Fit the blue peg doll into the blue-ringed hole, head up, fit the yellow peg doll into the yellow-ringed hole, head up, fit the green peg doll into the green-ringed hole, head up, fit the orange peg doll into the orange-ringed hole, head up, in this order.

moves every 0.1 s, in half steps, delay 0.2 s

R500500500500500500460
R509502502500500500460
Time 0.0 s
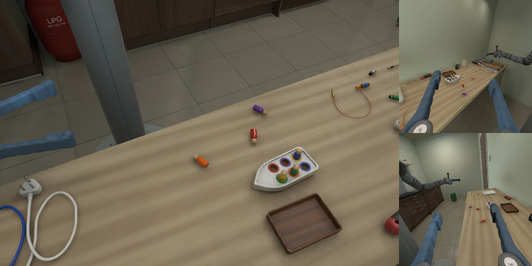C551 R439591340586507550550500413124e332601372 L565582443461507408409509540124e523583552

R521504503500500500460
R546508505499500504500
R569514506499502510460
R593518509498506517460
R610522510497512521460
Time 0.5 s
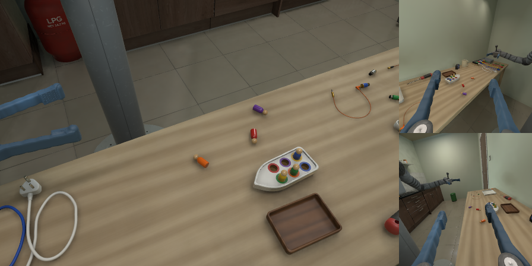C551 R442591340586507550550500413087e334602372 L565582443461507408409509540124e523583552

R623522511496516526460e568514477
R627524509495518527460e575514477
R628524510495518527475
R628524510495520527500
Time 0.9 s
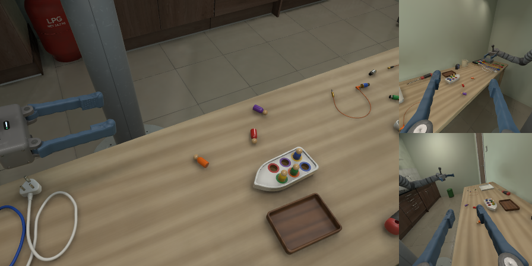C551 R459595342587518546546505411045e343603368 L565582443461507408409509540124e523583552

R628524510495522527500
R628524510495524525500e595504479
R628524510495524525500e602504485
R630524512495526525500
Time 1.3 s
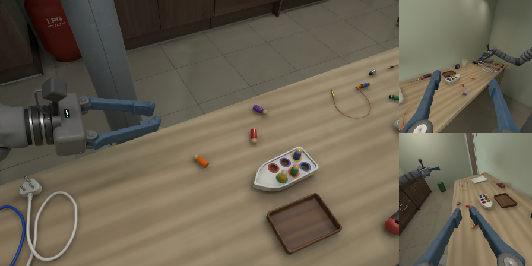C551 R481599343587532537536509407020e357605363 L565582443460507408409509540124e523583552

R630524512495528525500
R628524510495530525500
R628524510493530523500
R628524510493530523500
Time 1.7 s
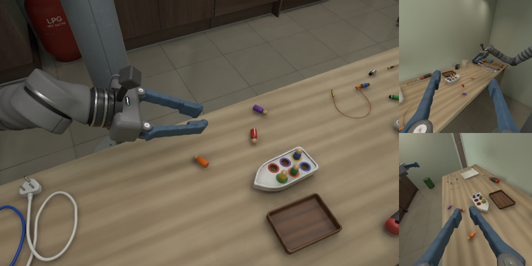C551 R502603345586545524521511403020e375605360 L565582443460507408409509540124e523583552

R628524510493532523500e625464496
R628524510493534523500e622444487
R628528510493536523500e622426481
R627532509492536522500e625418489
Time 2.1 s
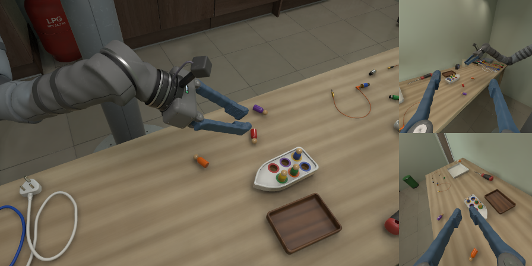C551 R524607347582557509504510401020e395601359 L565582443460507408409509540124e523583552

R621544509493538520500e628410499
R611556509493538520500e628404510
R591568505493534518500e611416522
R565576501494528513500e589440532
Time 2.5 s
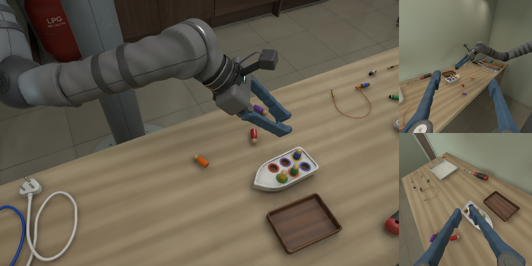C551 R545613349573567491483506402020e416588357 L565582443460507408409509540124e523583552

R538570499496520507500e558470531
R520558499499512504500
R507538498
R501522498
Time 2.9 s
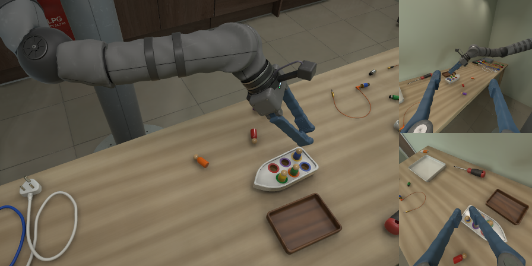C551 R558624349565573478467500406020e432577361 L565582443461507408409509540124e523583552

hold
hold
hold
R500510500
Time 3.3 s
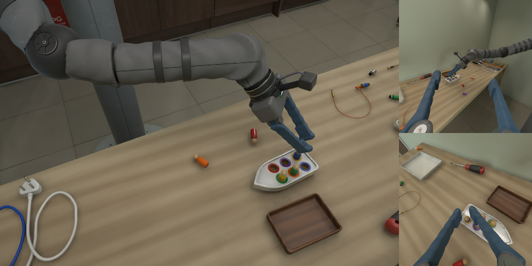C551 R559629349564573476464500407020e434577363 L565582443461507408409509540124e523583552

R500520500e502498501
R500528500e502498501
R500532500e503498500
R500530500e503498503
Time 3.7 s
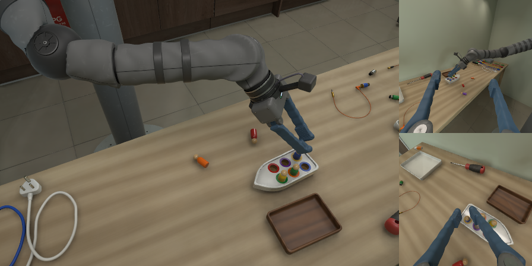C551 R559630349564573476465500406020e434578364 L565582443461507408409509540124e523583552

R500526500e503498503
R500518500e502498501
hold
hold
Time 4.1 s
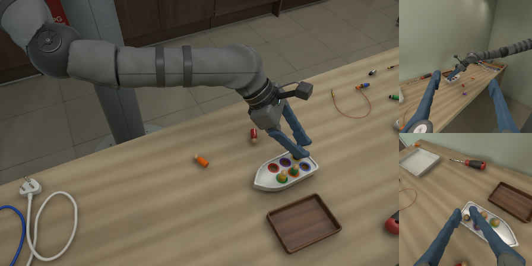C551 R559635349564573476464500407020e435577364 L565582443461507408409509540124e523583552

R500500500500500500490
hold
hold
hold
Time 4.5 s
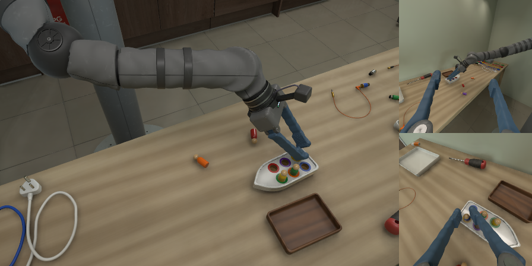C551 R559636349564573476464500407020e435577364 L565582443461507408409509540124e523583552

hold
hold
hold
hold
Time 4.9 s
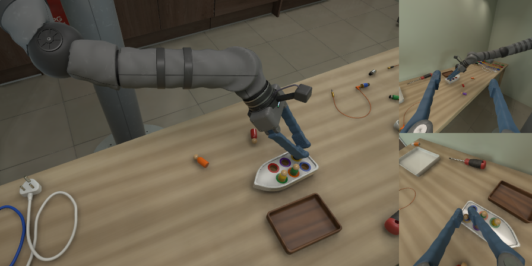C551 R559636349564573476465500407013e435577364 L565582443461507408409509540124e523583552

R500488500
R498476499e499482486
R501466496500502500500e503468479
R505466491e507458480
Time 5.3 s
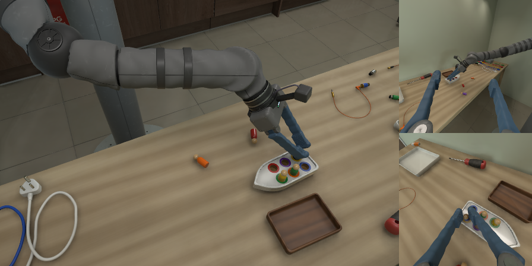C551 R559636349564573476464500407013e435577364 L565582443461507408409509540124e523583552

R512474476503506500500e518456489
R519486463503506500500e523460501
R518500460503506500500e525472511
R516508469503506500500e522484514
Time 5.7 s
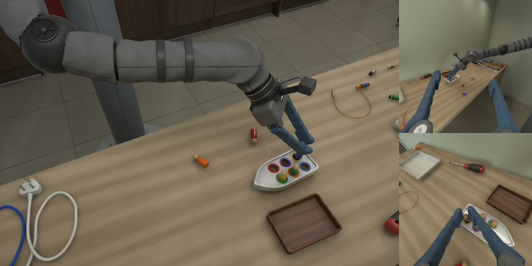C551 R559631348564573475464500407013e436571361 L565582443461507408409509540124e523583552

R510508482501504498500e512492510
R504506493
R501502498
hold
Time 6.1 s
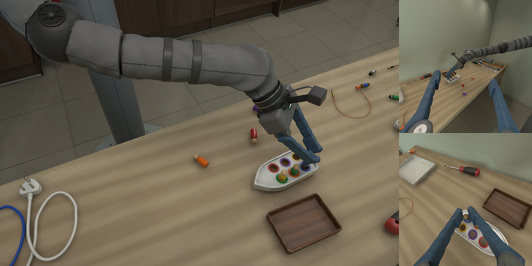C551 R562631342563573474460502408013e439567363 L565582443461507408409509540124e523583552

hold
R500504500
R500508500
R500512500
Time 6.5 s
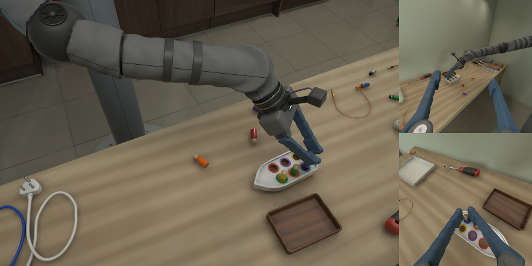C551 R563632342563573474460502408013e440567363 L565582443461507408409509540124e523583552

R500514500
R500514500
R500514500
R500514500
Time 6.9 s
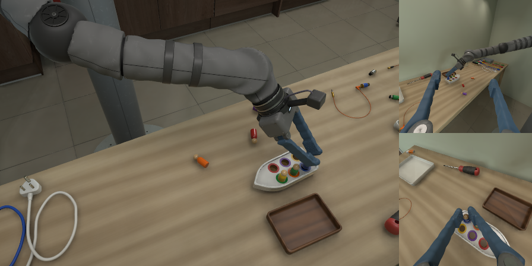C551 R562633342563573474460502408013e440568364 L565582443461507408409509540124e523583552

R498514499
R500512500
hold
hold
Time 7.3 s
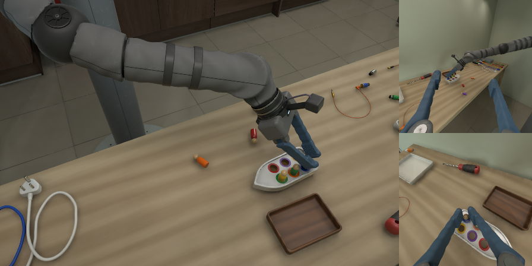C551 R562636342563573474460502408013e440569365 L565582443461507408409509540124e523583552

hold
R499502502500500500506
hold
hold
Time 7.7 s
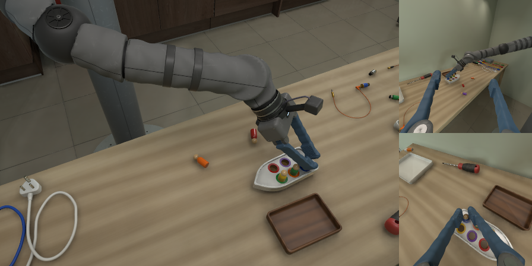C551 R563636342563573474460502408013e440570365 L565582443461507408409509540124e523583552

hold
hold
hold
R501484498
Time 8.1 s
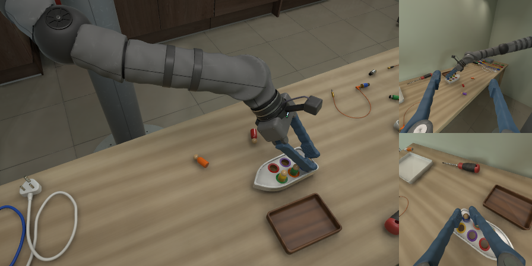C551 R562637342563573474460502408019e440570365 L565582443461507408409509540124e523583552

R500470500
R494454498500496503500
R484454491502490507500
R466462481501480511500
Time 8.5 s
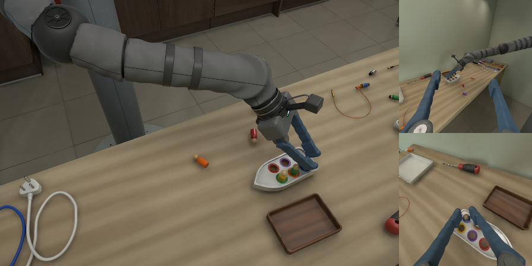C551 R563635342563573474460502408019e440569364 L565582443461507408409509540124e523583552

R447478476503474515500
R432492468503468518500
R427504469503466518500
R440514475503472515500
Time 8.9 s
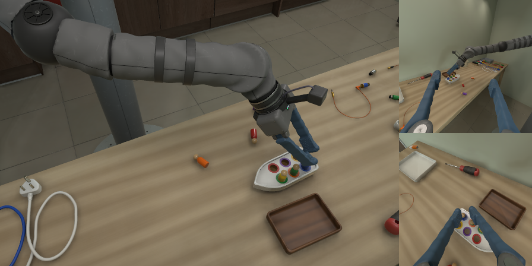C551 R558628340561576479468500405019e436564357 L565582443461507408409509540124e523583552

R459520483502480510500
R481518491
hold
hold
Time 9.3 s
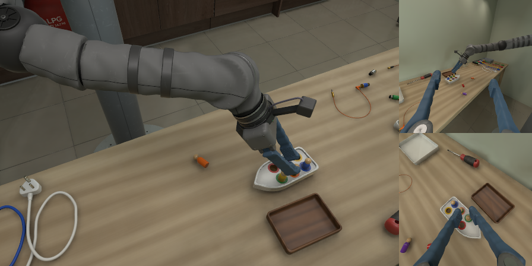C551 R548630335557582490484499401019e429563350 L565582443461507408409509540124e523583552

R500500500
hold
hold
R500508500
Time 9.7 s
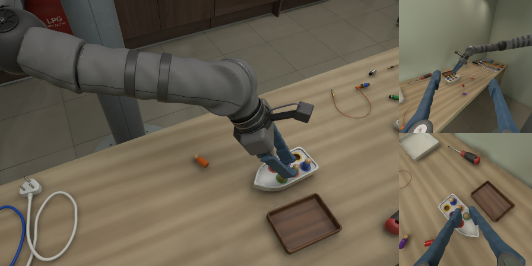C551 R547631335556582491485500401019e428563350 L565582443461507408409509540124e523583552

R500516500
R500526500
R500528500
R500528500
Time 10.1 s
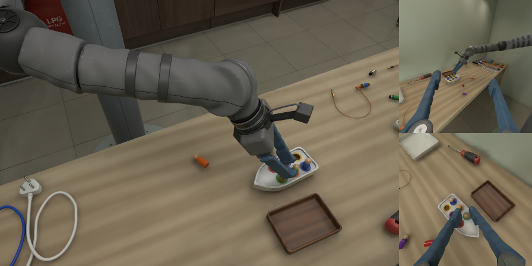C551 R547631335556582491485500401019e428564350 L565582443461507408409509540124e523583552

R500524500
R500516500
hold
hold
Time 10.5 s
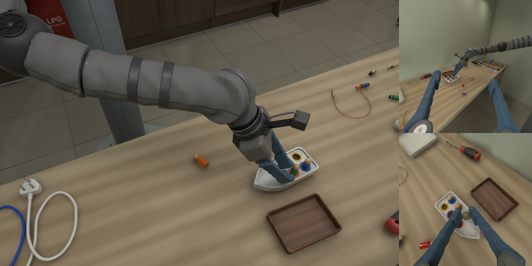C551 R547637335556582491485500401019e429566352 L565582443461507408409509540124e523583552

R500500500500500500492
hold
hold
hold
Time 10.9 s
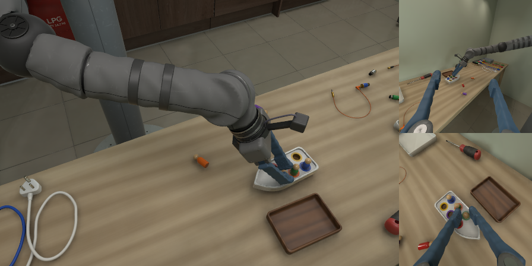C551 R547637335556582491485500401019e429566352 L565582443461507408409509540124e523583552

hold
hold
R500488500
R500478500
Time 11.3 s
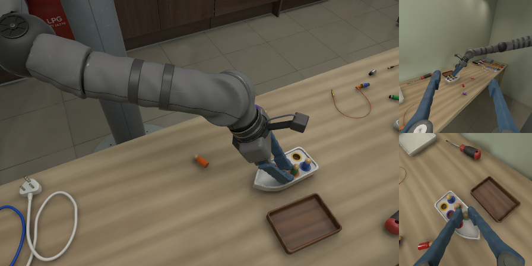C551 R547637335556582491485500401013e429566352 L565582443461507408409509540124e523583552

R500464500500502500500
R503458503502504501500
R508450509502514501500
R516446522500522503500
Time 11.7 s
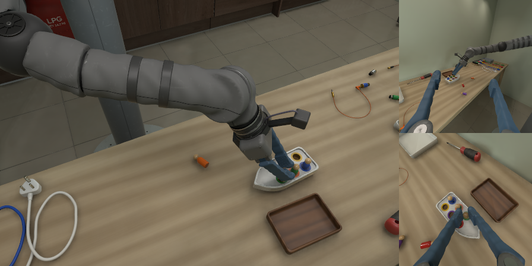C551 R547634335556582491485500401013e429565351 L565582443461507408409509540124e523583552

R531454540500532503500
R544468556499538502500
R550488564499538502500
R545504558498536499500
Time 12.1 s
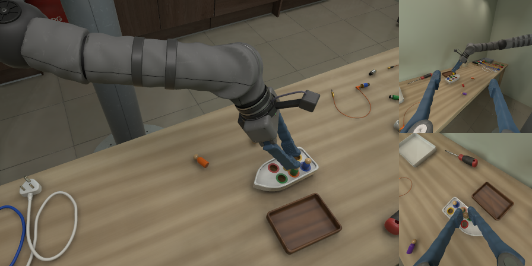C551 R549626338554583486475500403013e431560351 L565582443461507408409509540124e523583552

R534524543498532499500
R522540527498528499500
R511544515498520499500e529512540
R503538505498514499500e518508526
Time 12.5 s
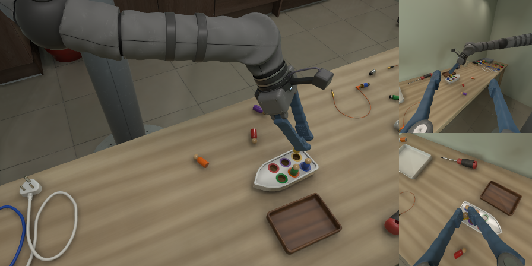C551 R557626347550583475455500411013e441559361 L565582443461507408409509540124e523583552

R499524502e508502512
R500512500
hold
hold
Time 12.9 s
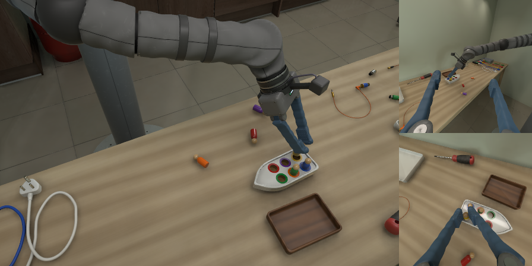C551 R558632349548582469446500416013e445560366 L565582443461507408409509540124e523583552

hold
R501500498490500487500e484500481
R501498498483500477500e475500468
R500500500484498478500e476500469
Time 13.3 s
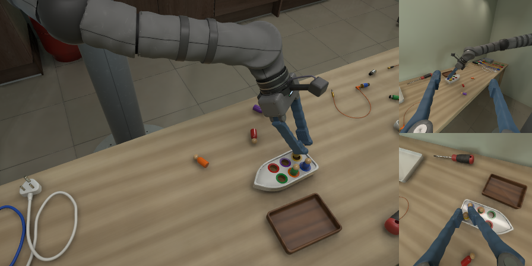C551 R558633349548582469446500416013e445560366 L565582443461507408409509540124e523583552

hold
hold
hold
hold
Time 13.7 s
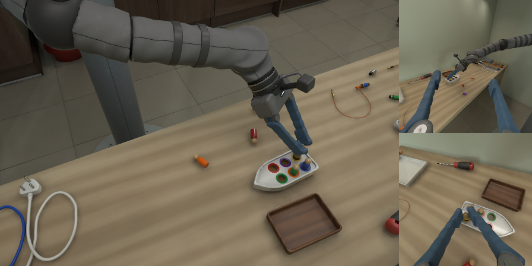C551 R558633349556574463446498416013e442560362 L565582443461507408409509540124e523583552

hold
R499504502
R499508502e502498501
R499514502e503496503
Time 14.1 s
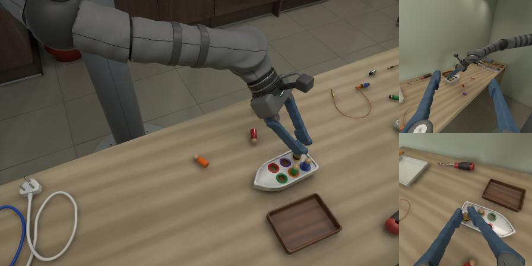C551 R558633349556574463447498415013e442560362 L565582443461507408409509540124e523583552

R500514500e505494504
R500516500e506494505
R502514501e506494505
R500514500e506496505
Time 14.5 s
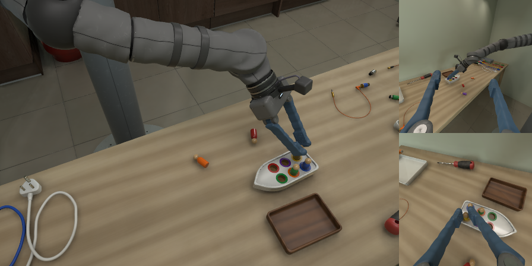C551 R558635349556574463447498415013e443560363 L565582443461507408409509540124e523583552

R500512500e505496504
Re503496503
R500506500
hold
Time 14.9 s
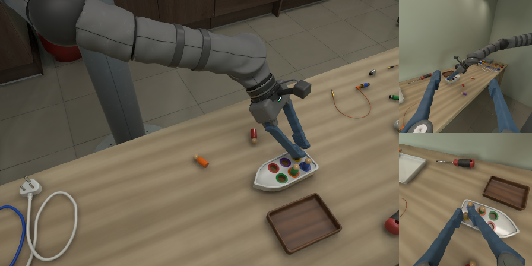C551 R558637349556574463447499415013e444559363 L565582443461507408409509540124e523583552

hold
hold
hold
R500500500501500498506
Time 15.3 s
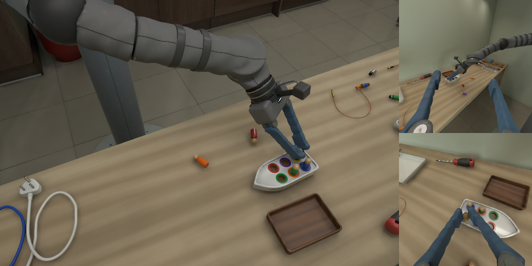C551 R558637349556574463447498415013e444559364 L565582443461507408409509540124e523583552

hold
hold
hold
hold
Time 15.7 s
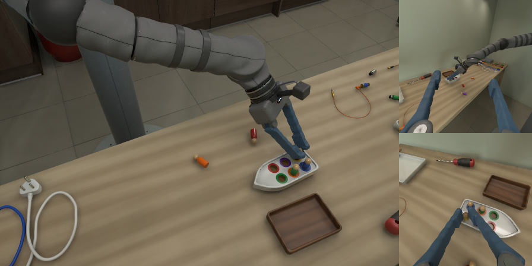C551 R558637349557574463447499415013e444559364 L565582443461507408409509540124e523583552

hold
hold
hold
R500488500
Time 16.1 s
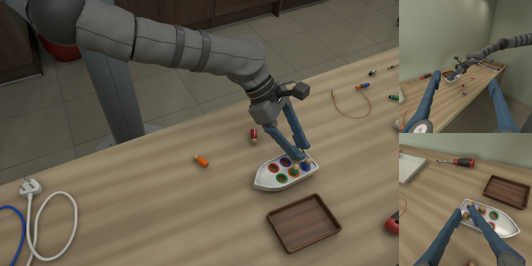C551 R558637349557574463447499415019e444559363 L565582443461507408409509540124e523583552

R500472500
R500458497500496503500
R497454492500488506500
R491464479504478511500
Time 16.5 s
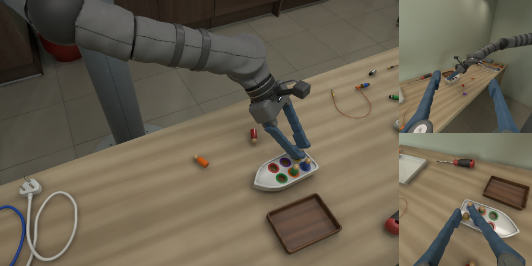C551 R558636349557574463447499415019e443558363 L565582443461507408409509540124e523583552

R486478467507468514500
R484490457508460515500
R485498456508458512500
R487506460508464509500
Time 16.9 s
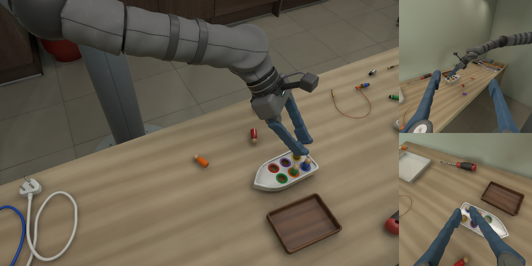C551 R557630347557576468453498412019e441553358 L565582443461507408409509540124e523583552

R491512471505474507500
R493512483503484503500
hold
hold
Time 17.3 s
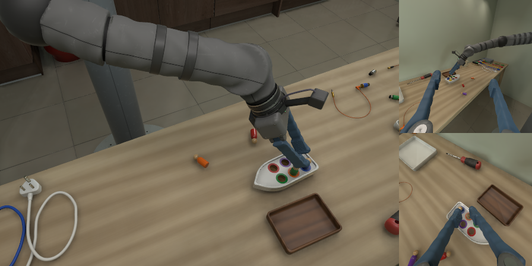C551 R554630339556582485475500403019e438554355 L565582443461507408409509540124e523583552

hold
hold
R500508500
R500518500
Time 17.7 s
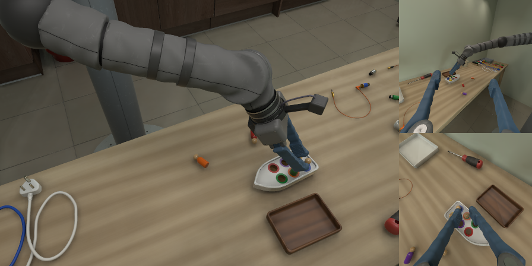C551 R554631339556582488478500402019e437555355 L565582443461507408409509540124e523583552

R500526500
R500528500
R501526498
R501522498
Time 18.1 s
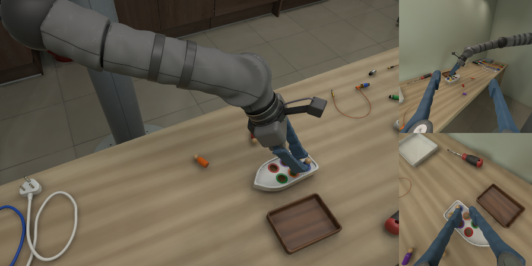C551 R554633339556582488479500402019e438556356 L565582443461507408409509540124e523583552

R501516498
hold
hold
R500500500500500500491
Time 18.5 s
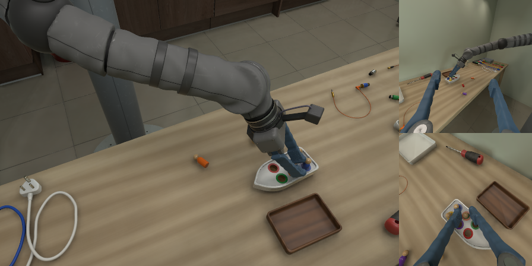C551 R554637338556582488478500402019e439559358 L565582443461507408409509540124e523583552

hold
hold
hold
hold
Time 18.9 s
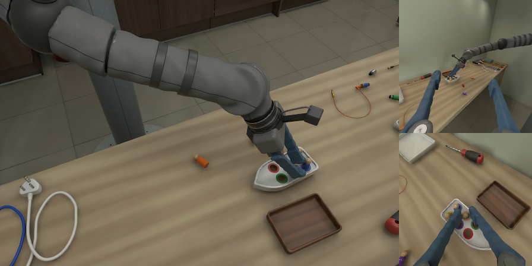C551 R554637338556582488478500402019e439559358 L565582443461507408409509540124e523583552

hold
hold
hold
R500490500
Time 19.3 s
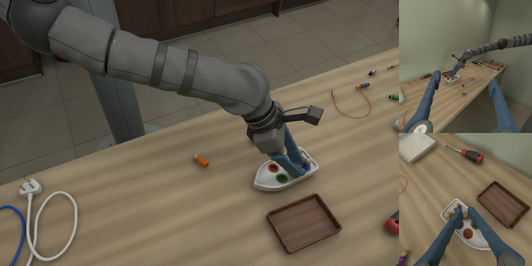C551 R554637338556582488478500402013e439559358 L565582443461507408409509540124e523583552

R500480500
R500472500
R496470499499504502500
R488474492499512502500
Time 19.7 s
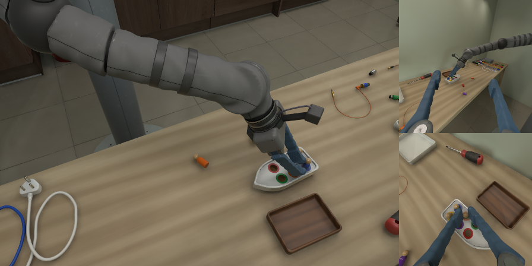C551 R554636338556582488478500402013e438558357 L565582443461507408409509540124e523583552

R479478487500520500500
R468490483500528500500
R463496479500530500500
R468506483500526500500
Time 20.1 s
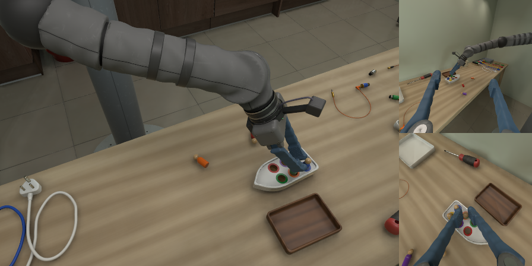C551 R553632338555582484473500404013e437554354 L565582443461507408409509540124e523583552

R476512488500520500500
R488510492500512500500
hold
hold
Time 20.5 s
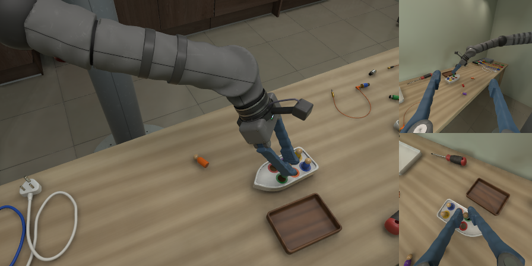C551 R547632334553582476459500409013e434552351 L565582443461507408409509540124e523583552

hold
R500502500
R500506500
R499510502
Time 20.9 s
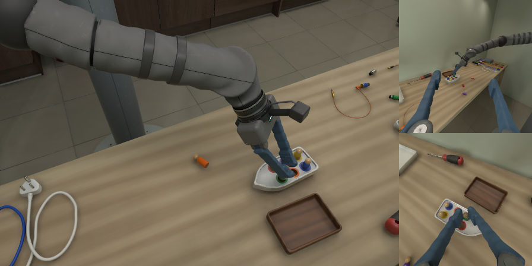C551 R547633334552582475456500410013e434553351 L565582443461507408409509540124e523583552

R499514502
R499514502
R500516500
R500516500
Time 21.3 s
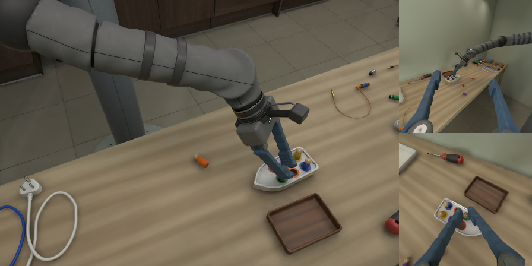C551 R547634334552582475456500410013e434553351 L565582443461507408409509540124e523583552

R500514500
R501512498
R501508498
hold
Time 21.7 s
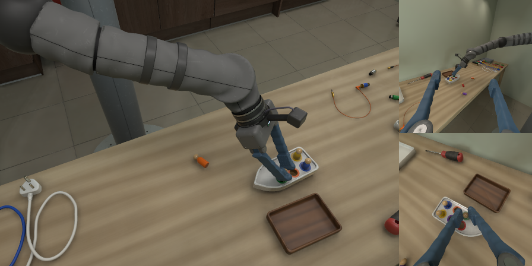C551 R546637334552582475457500410013e434555352 L565582443461507408409509540124e523583552

hold
hold
R500502500500500500507
hold
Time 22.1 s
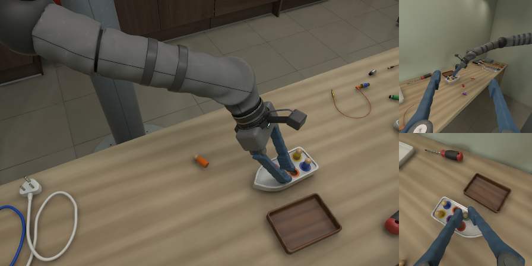C551 R547637334552582475457500410013e434556353 L565582443461507408409509540124e523583552

hold
hold
hold
hold
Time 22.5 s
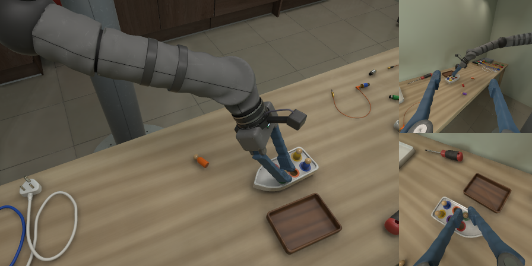C551 R547637334552582475457500410013e434556353 L565582443461507408409509540124e523583552

hold
hold
R500484500
R497470500500500500508
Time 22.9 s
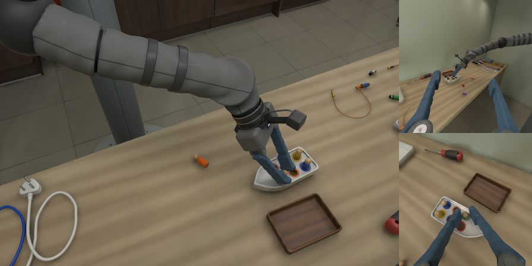C551 R547638334552582475457500410020e434556353 L565582443461507408409509540124e523583552

R496450499500502500500
R490442502e490452478
R474440509500506500500
R453446518500508500500
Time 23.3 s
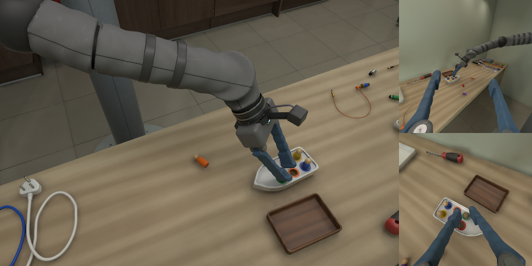C551 R546634334552582474456500410020e433553351 L565582443461507408409509540124e523583552

R422464526502514501500
R400482533502516501500
R382494539502518501500
R375500540502518501500
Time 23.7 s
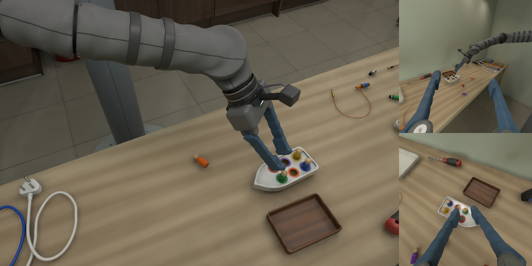C551 R540625337551581472452500412028e428545345 L565582443461507408409509540124e523583552

R371504542502518501500
R374510542502518501500
R382526539500518503500e450496478
R398544533500518503500e465510486
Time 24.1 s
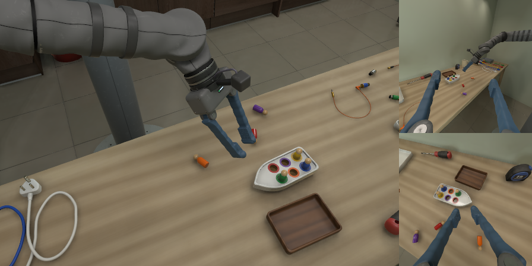C551 R520624343548581467444500417028e416540337 L565582443461507408409509540124e523583552

R422564526500516503500e483528496
R446574520502514501500e499532502
R470568511e513520506
R485552505e521504510
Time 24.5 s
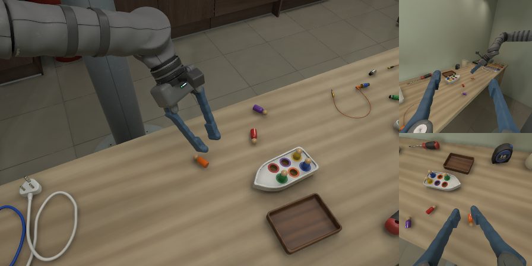C551 R502630349544582463436500423028e408542334 L565582443461507408409509540124e523583552

R494530500e518496507
hold
hold
R499502502
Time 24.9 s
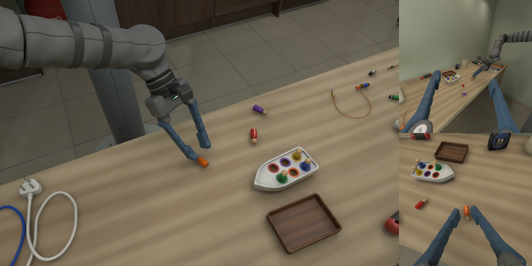C551 R498639351543582462433500426028e411544335 L565582443461507408409509540124e523583552

hold
hold
hold
R500508500e506500502
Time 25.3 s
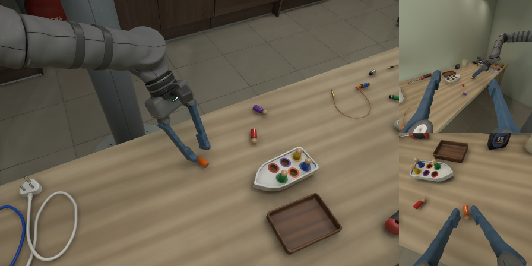C551 R498640350542582462433500426028e411544335 L565582443461507408409509540124e523583552

R500518500e512498505
R501526498e518496507
R501528498e519496509
R501526498e519496509
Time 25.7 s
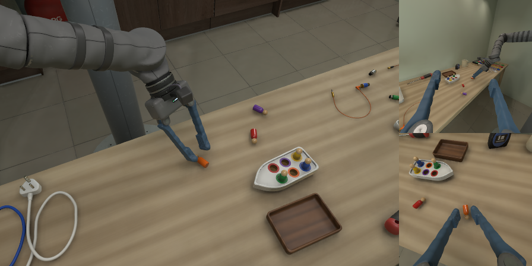C551 R498641351542582462433500426028e412544336 L565582443461507408409509540124e523583552

R498522499e518496507
R500516500e512496505
hold
hold
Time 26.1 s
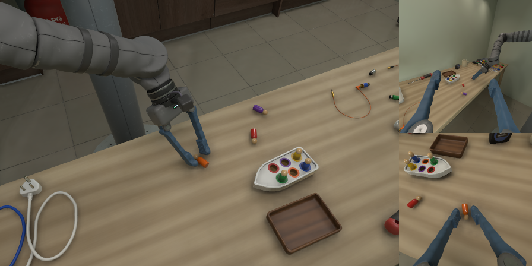C551 R498646350542582462433500426028e415543337 L565582443461507408409509540124e523583552

R500502500500500500490
R500502500500500500490
R500502500500500500490
hold
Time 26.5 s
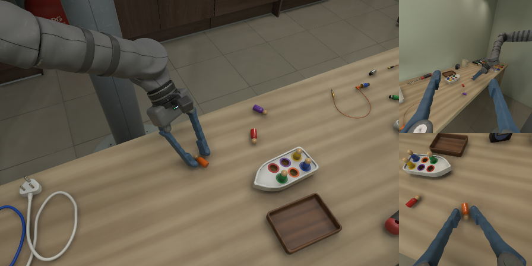C551 R498646350542582462433500426028e416543337 L565582443461507408409509540124e523583552

R500502500500500500486
hold
hold
hold
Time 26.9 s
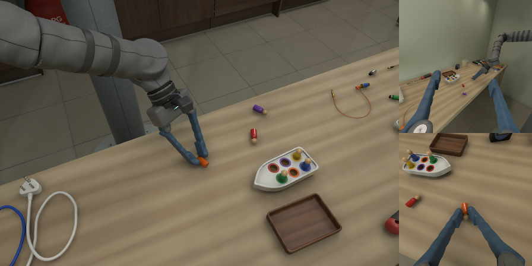C551 R498646350542582462433500426013e416543338 L565582443461507408409509540124e523583552

R500488500
R501474498
R504454498496496502500
R507440498493488505500
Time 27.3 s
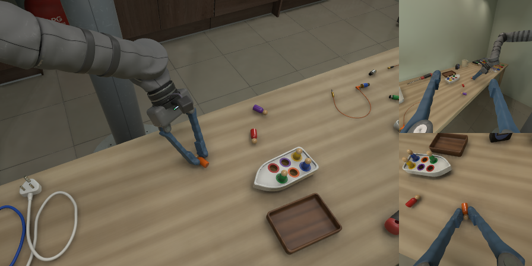C551 R498646351542582462433500426013e416543338 L565582443461507408409509540124e523583552

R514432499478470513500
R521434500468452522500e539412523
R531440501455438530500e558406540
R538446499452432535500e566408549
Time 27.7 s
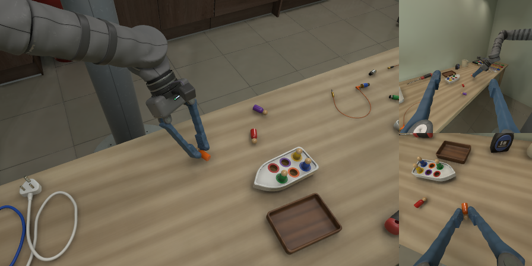C551 R499637350543581461438495422013e416535337 L565582443461507408409509540124e523583552

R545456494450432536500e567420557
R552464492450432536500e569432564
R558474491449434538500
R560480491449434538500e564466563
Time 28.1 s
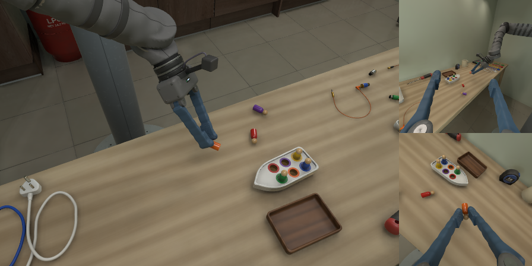C551 R505628350544578456474464410013e426521344 L565582443461507408409509540124e523583552

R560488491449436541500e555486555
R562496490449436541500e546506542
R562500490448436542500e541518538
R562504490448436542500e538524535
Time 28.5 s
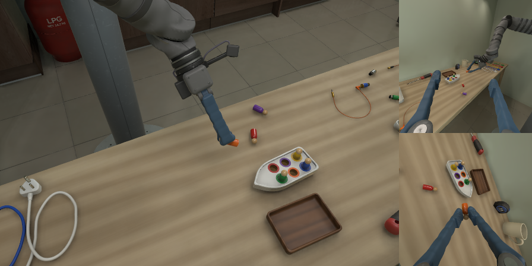C551 R515624348545575451518438423013e436514355 L565582443461507408409509540124e523583552

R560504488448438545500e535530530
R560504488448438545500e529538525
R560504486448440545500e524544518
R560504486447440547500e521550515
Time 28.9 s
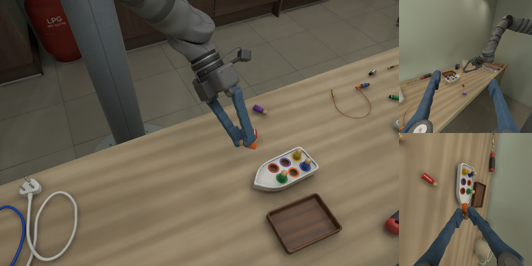C551 R525625346546570446557430457013e443517361 L565582443461507408409509540124e523583552

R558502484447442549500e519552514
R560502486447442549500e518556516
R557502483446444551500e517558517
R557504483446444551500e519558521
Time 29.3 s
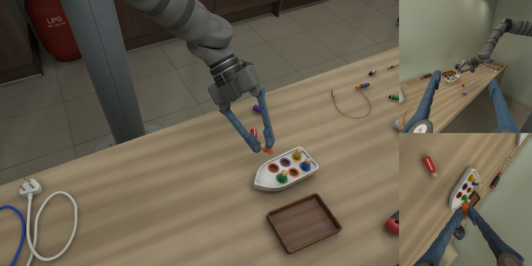C551 R535625344546566441582443501013e447525364 L565582443461507408409509540124e523583552

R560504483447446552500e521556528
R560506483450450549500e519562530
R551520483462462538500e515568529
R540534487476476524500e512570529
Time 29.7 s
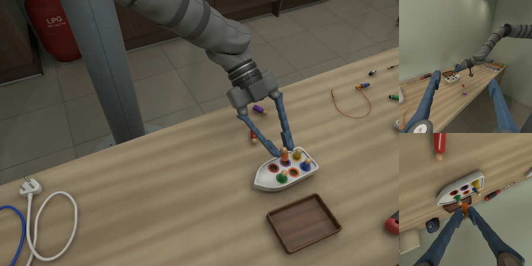C551 R545626341547561436588477542013e451534367 L565582443461507408409509540124e523583552

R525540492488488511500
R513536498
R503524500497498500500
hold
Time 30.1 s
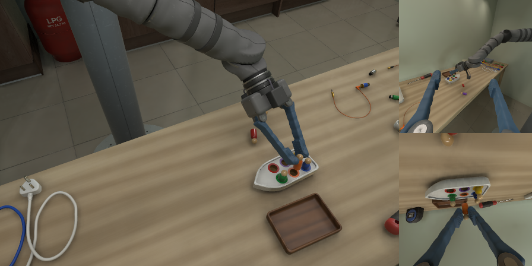C551 R553630338547559434581501558013e453545372 L565582443461507408409509540124e523583552

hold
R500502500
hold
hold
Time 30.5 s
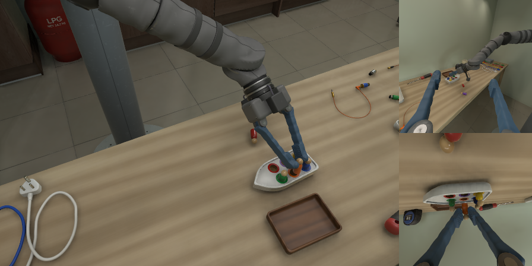C551 R553633338547558434581502559013e453548374 L565582443461507408409509540124e523583552

R499506502512500508500
R497508503519500514500
R497506503519500514500
R500504503
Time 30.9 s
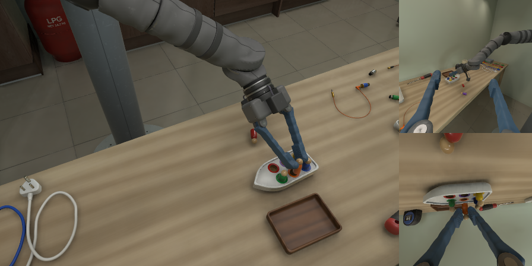C551 R553633338547558434581502559013e453549373 L565582443461507408409509540124e523583552

hold
hold
R500500500
hold
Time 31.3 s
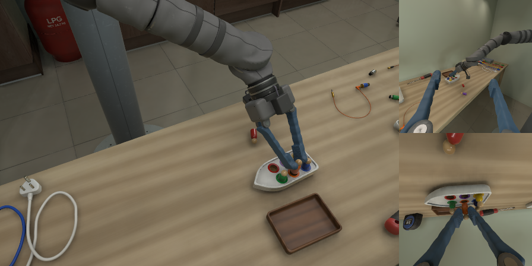C551 R553635339543568440581502559013e453548373 L565582443461507408409509540124e523583552

R500502500
R498506499
R499512502
R499514502
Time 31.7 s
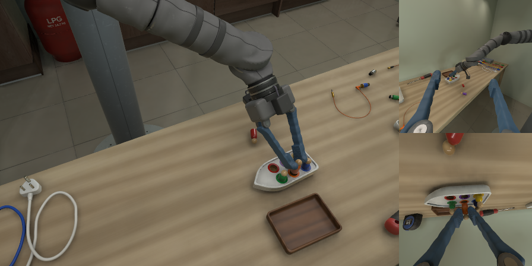C551 R553635339543568440581502559013e453548373 L565582443461507408409509540124e523583552

R500514500
R500514500
R500514500
R500514500
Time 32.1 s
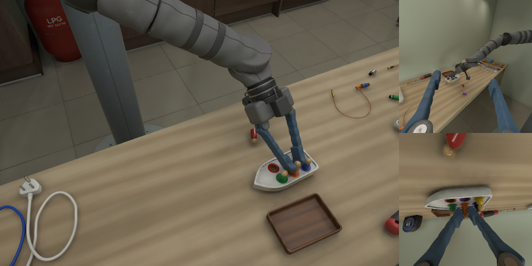C551 R553637339543568440581502559013e453550373 L565582443461507408409509540124e523583552

R500512500
hold
hold
hold
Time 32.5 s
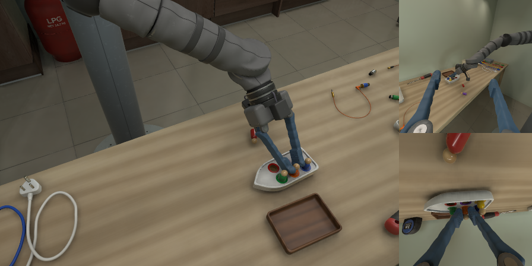C551 R552639339543568440581502559013e453552374 L565582443461507408409509540124e523583552

R500502500500500500506
hold
hold
hold
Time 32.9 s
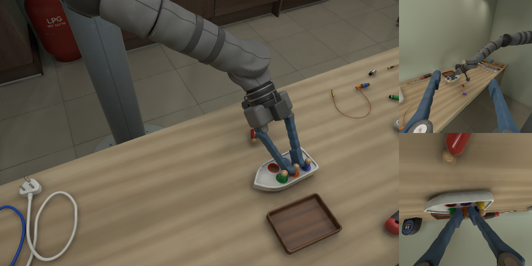C551 R552639339543568440581502559013e453552374 L565582443461507408409509540124e523583552

hold
hold
hold
hold
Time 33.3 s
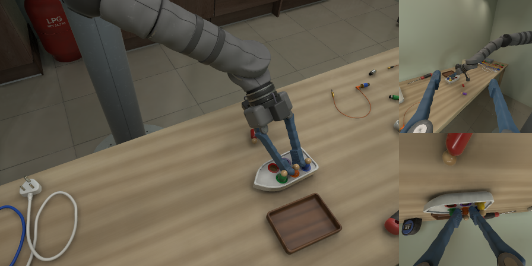C551 R552640339543568440581502559019e453552374 L565582443461507408409509540124e523583552

R500486500
R500472500
R500456500
R500448500500500500540
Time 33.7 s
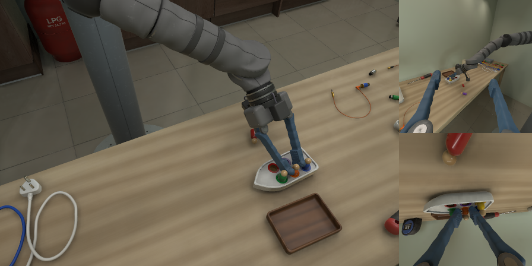C551 R552639339543568440581502559019e453552374 L565582443461507408409509540124e523583552

R494438500502500501540
R487430500502500501540
R470422501500500500540
R449424504500500500540
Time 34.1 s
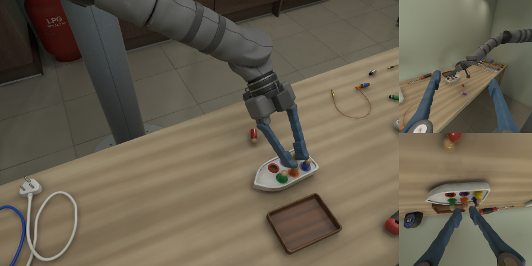C551 R552631339543568440581501559019e453545371 L565582443461507408409509540124e523583552

R424428506500500500540
R404436507502500501540
R391442507502502501540
R388446507502502501530
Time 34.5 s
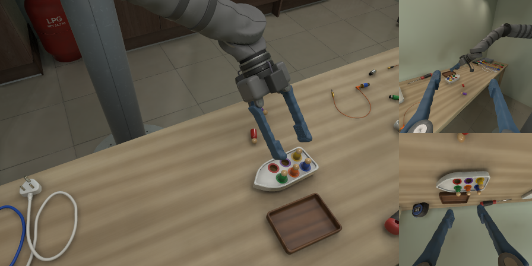C551 R545619340543567440580501560068e448530364 L565582443461507408409509540124e523583552

R400452506e439428458
R413458507e446442467
R434470504
R452478504
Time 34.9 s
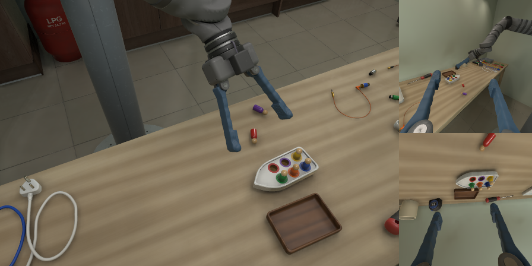C551 R528609341544568440580501560124e437515355 L565582443461507408409509540124e523583552

hold
hold
R497500500
hold
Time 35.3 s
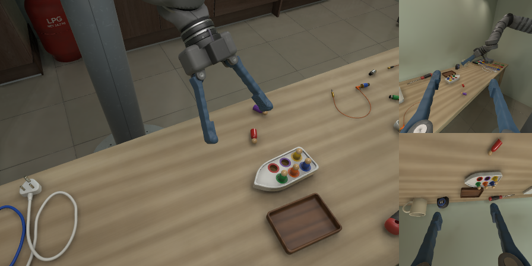C551 R518605342543568441580501559124e431509352 L565582443461507408409509540124e523583552

hold
hold
R500500500
hold
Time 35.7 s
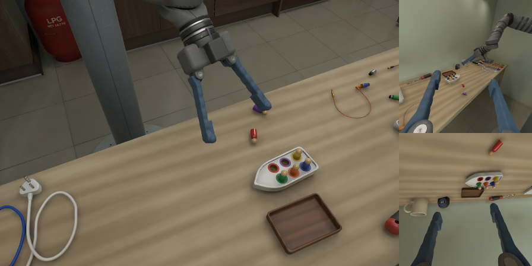C551 R518604342543568440581501559124e431509352 L565582443461507408409509540124e523583552

hold
hold
hold
hold
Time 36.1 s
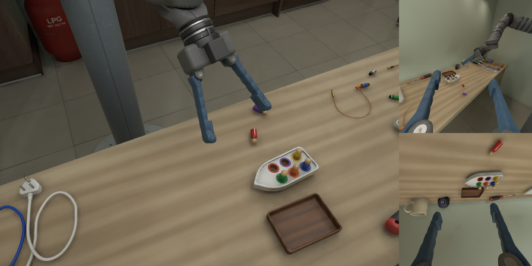C551 R518605342543568440581501559124e431509352 L565582443461507408409509540124e523583552

hold
hold
hold
hold
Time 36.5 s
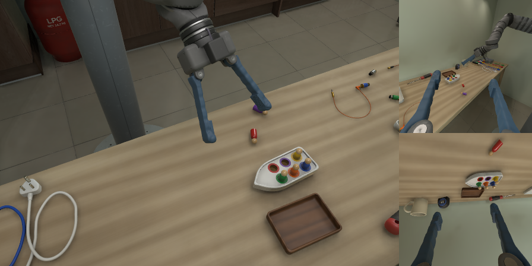C551 R518604342543568440581501559124e431509352 L565582443461507408409509540124e523583552

hold
hold
hold
hold
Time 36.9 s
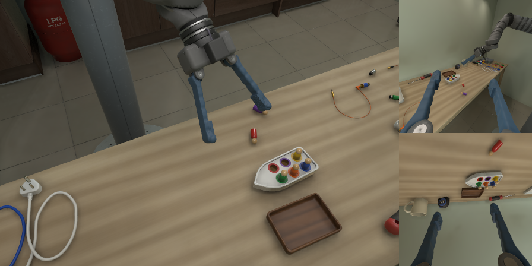C551 R518604342543568440581501559124e431509352 L565582443461507408409509540124e523583552

done
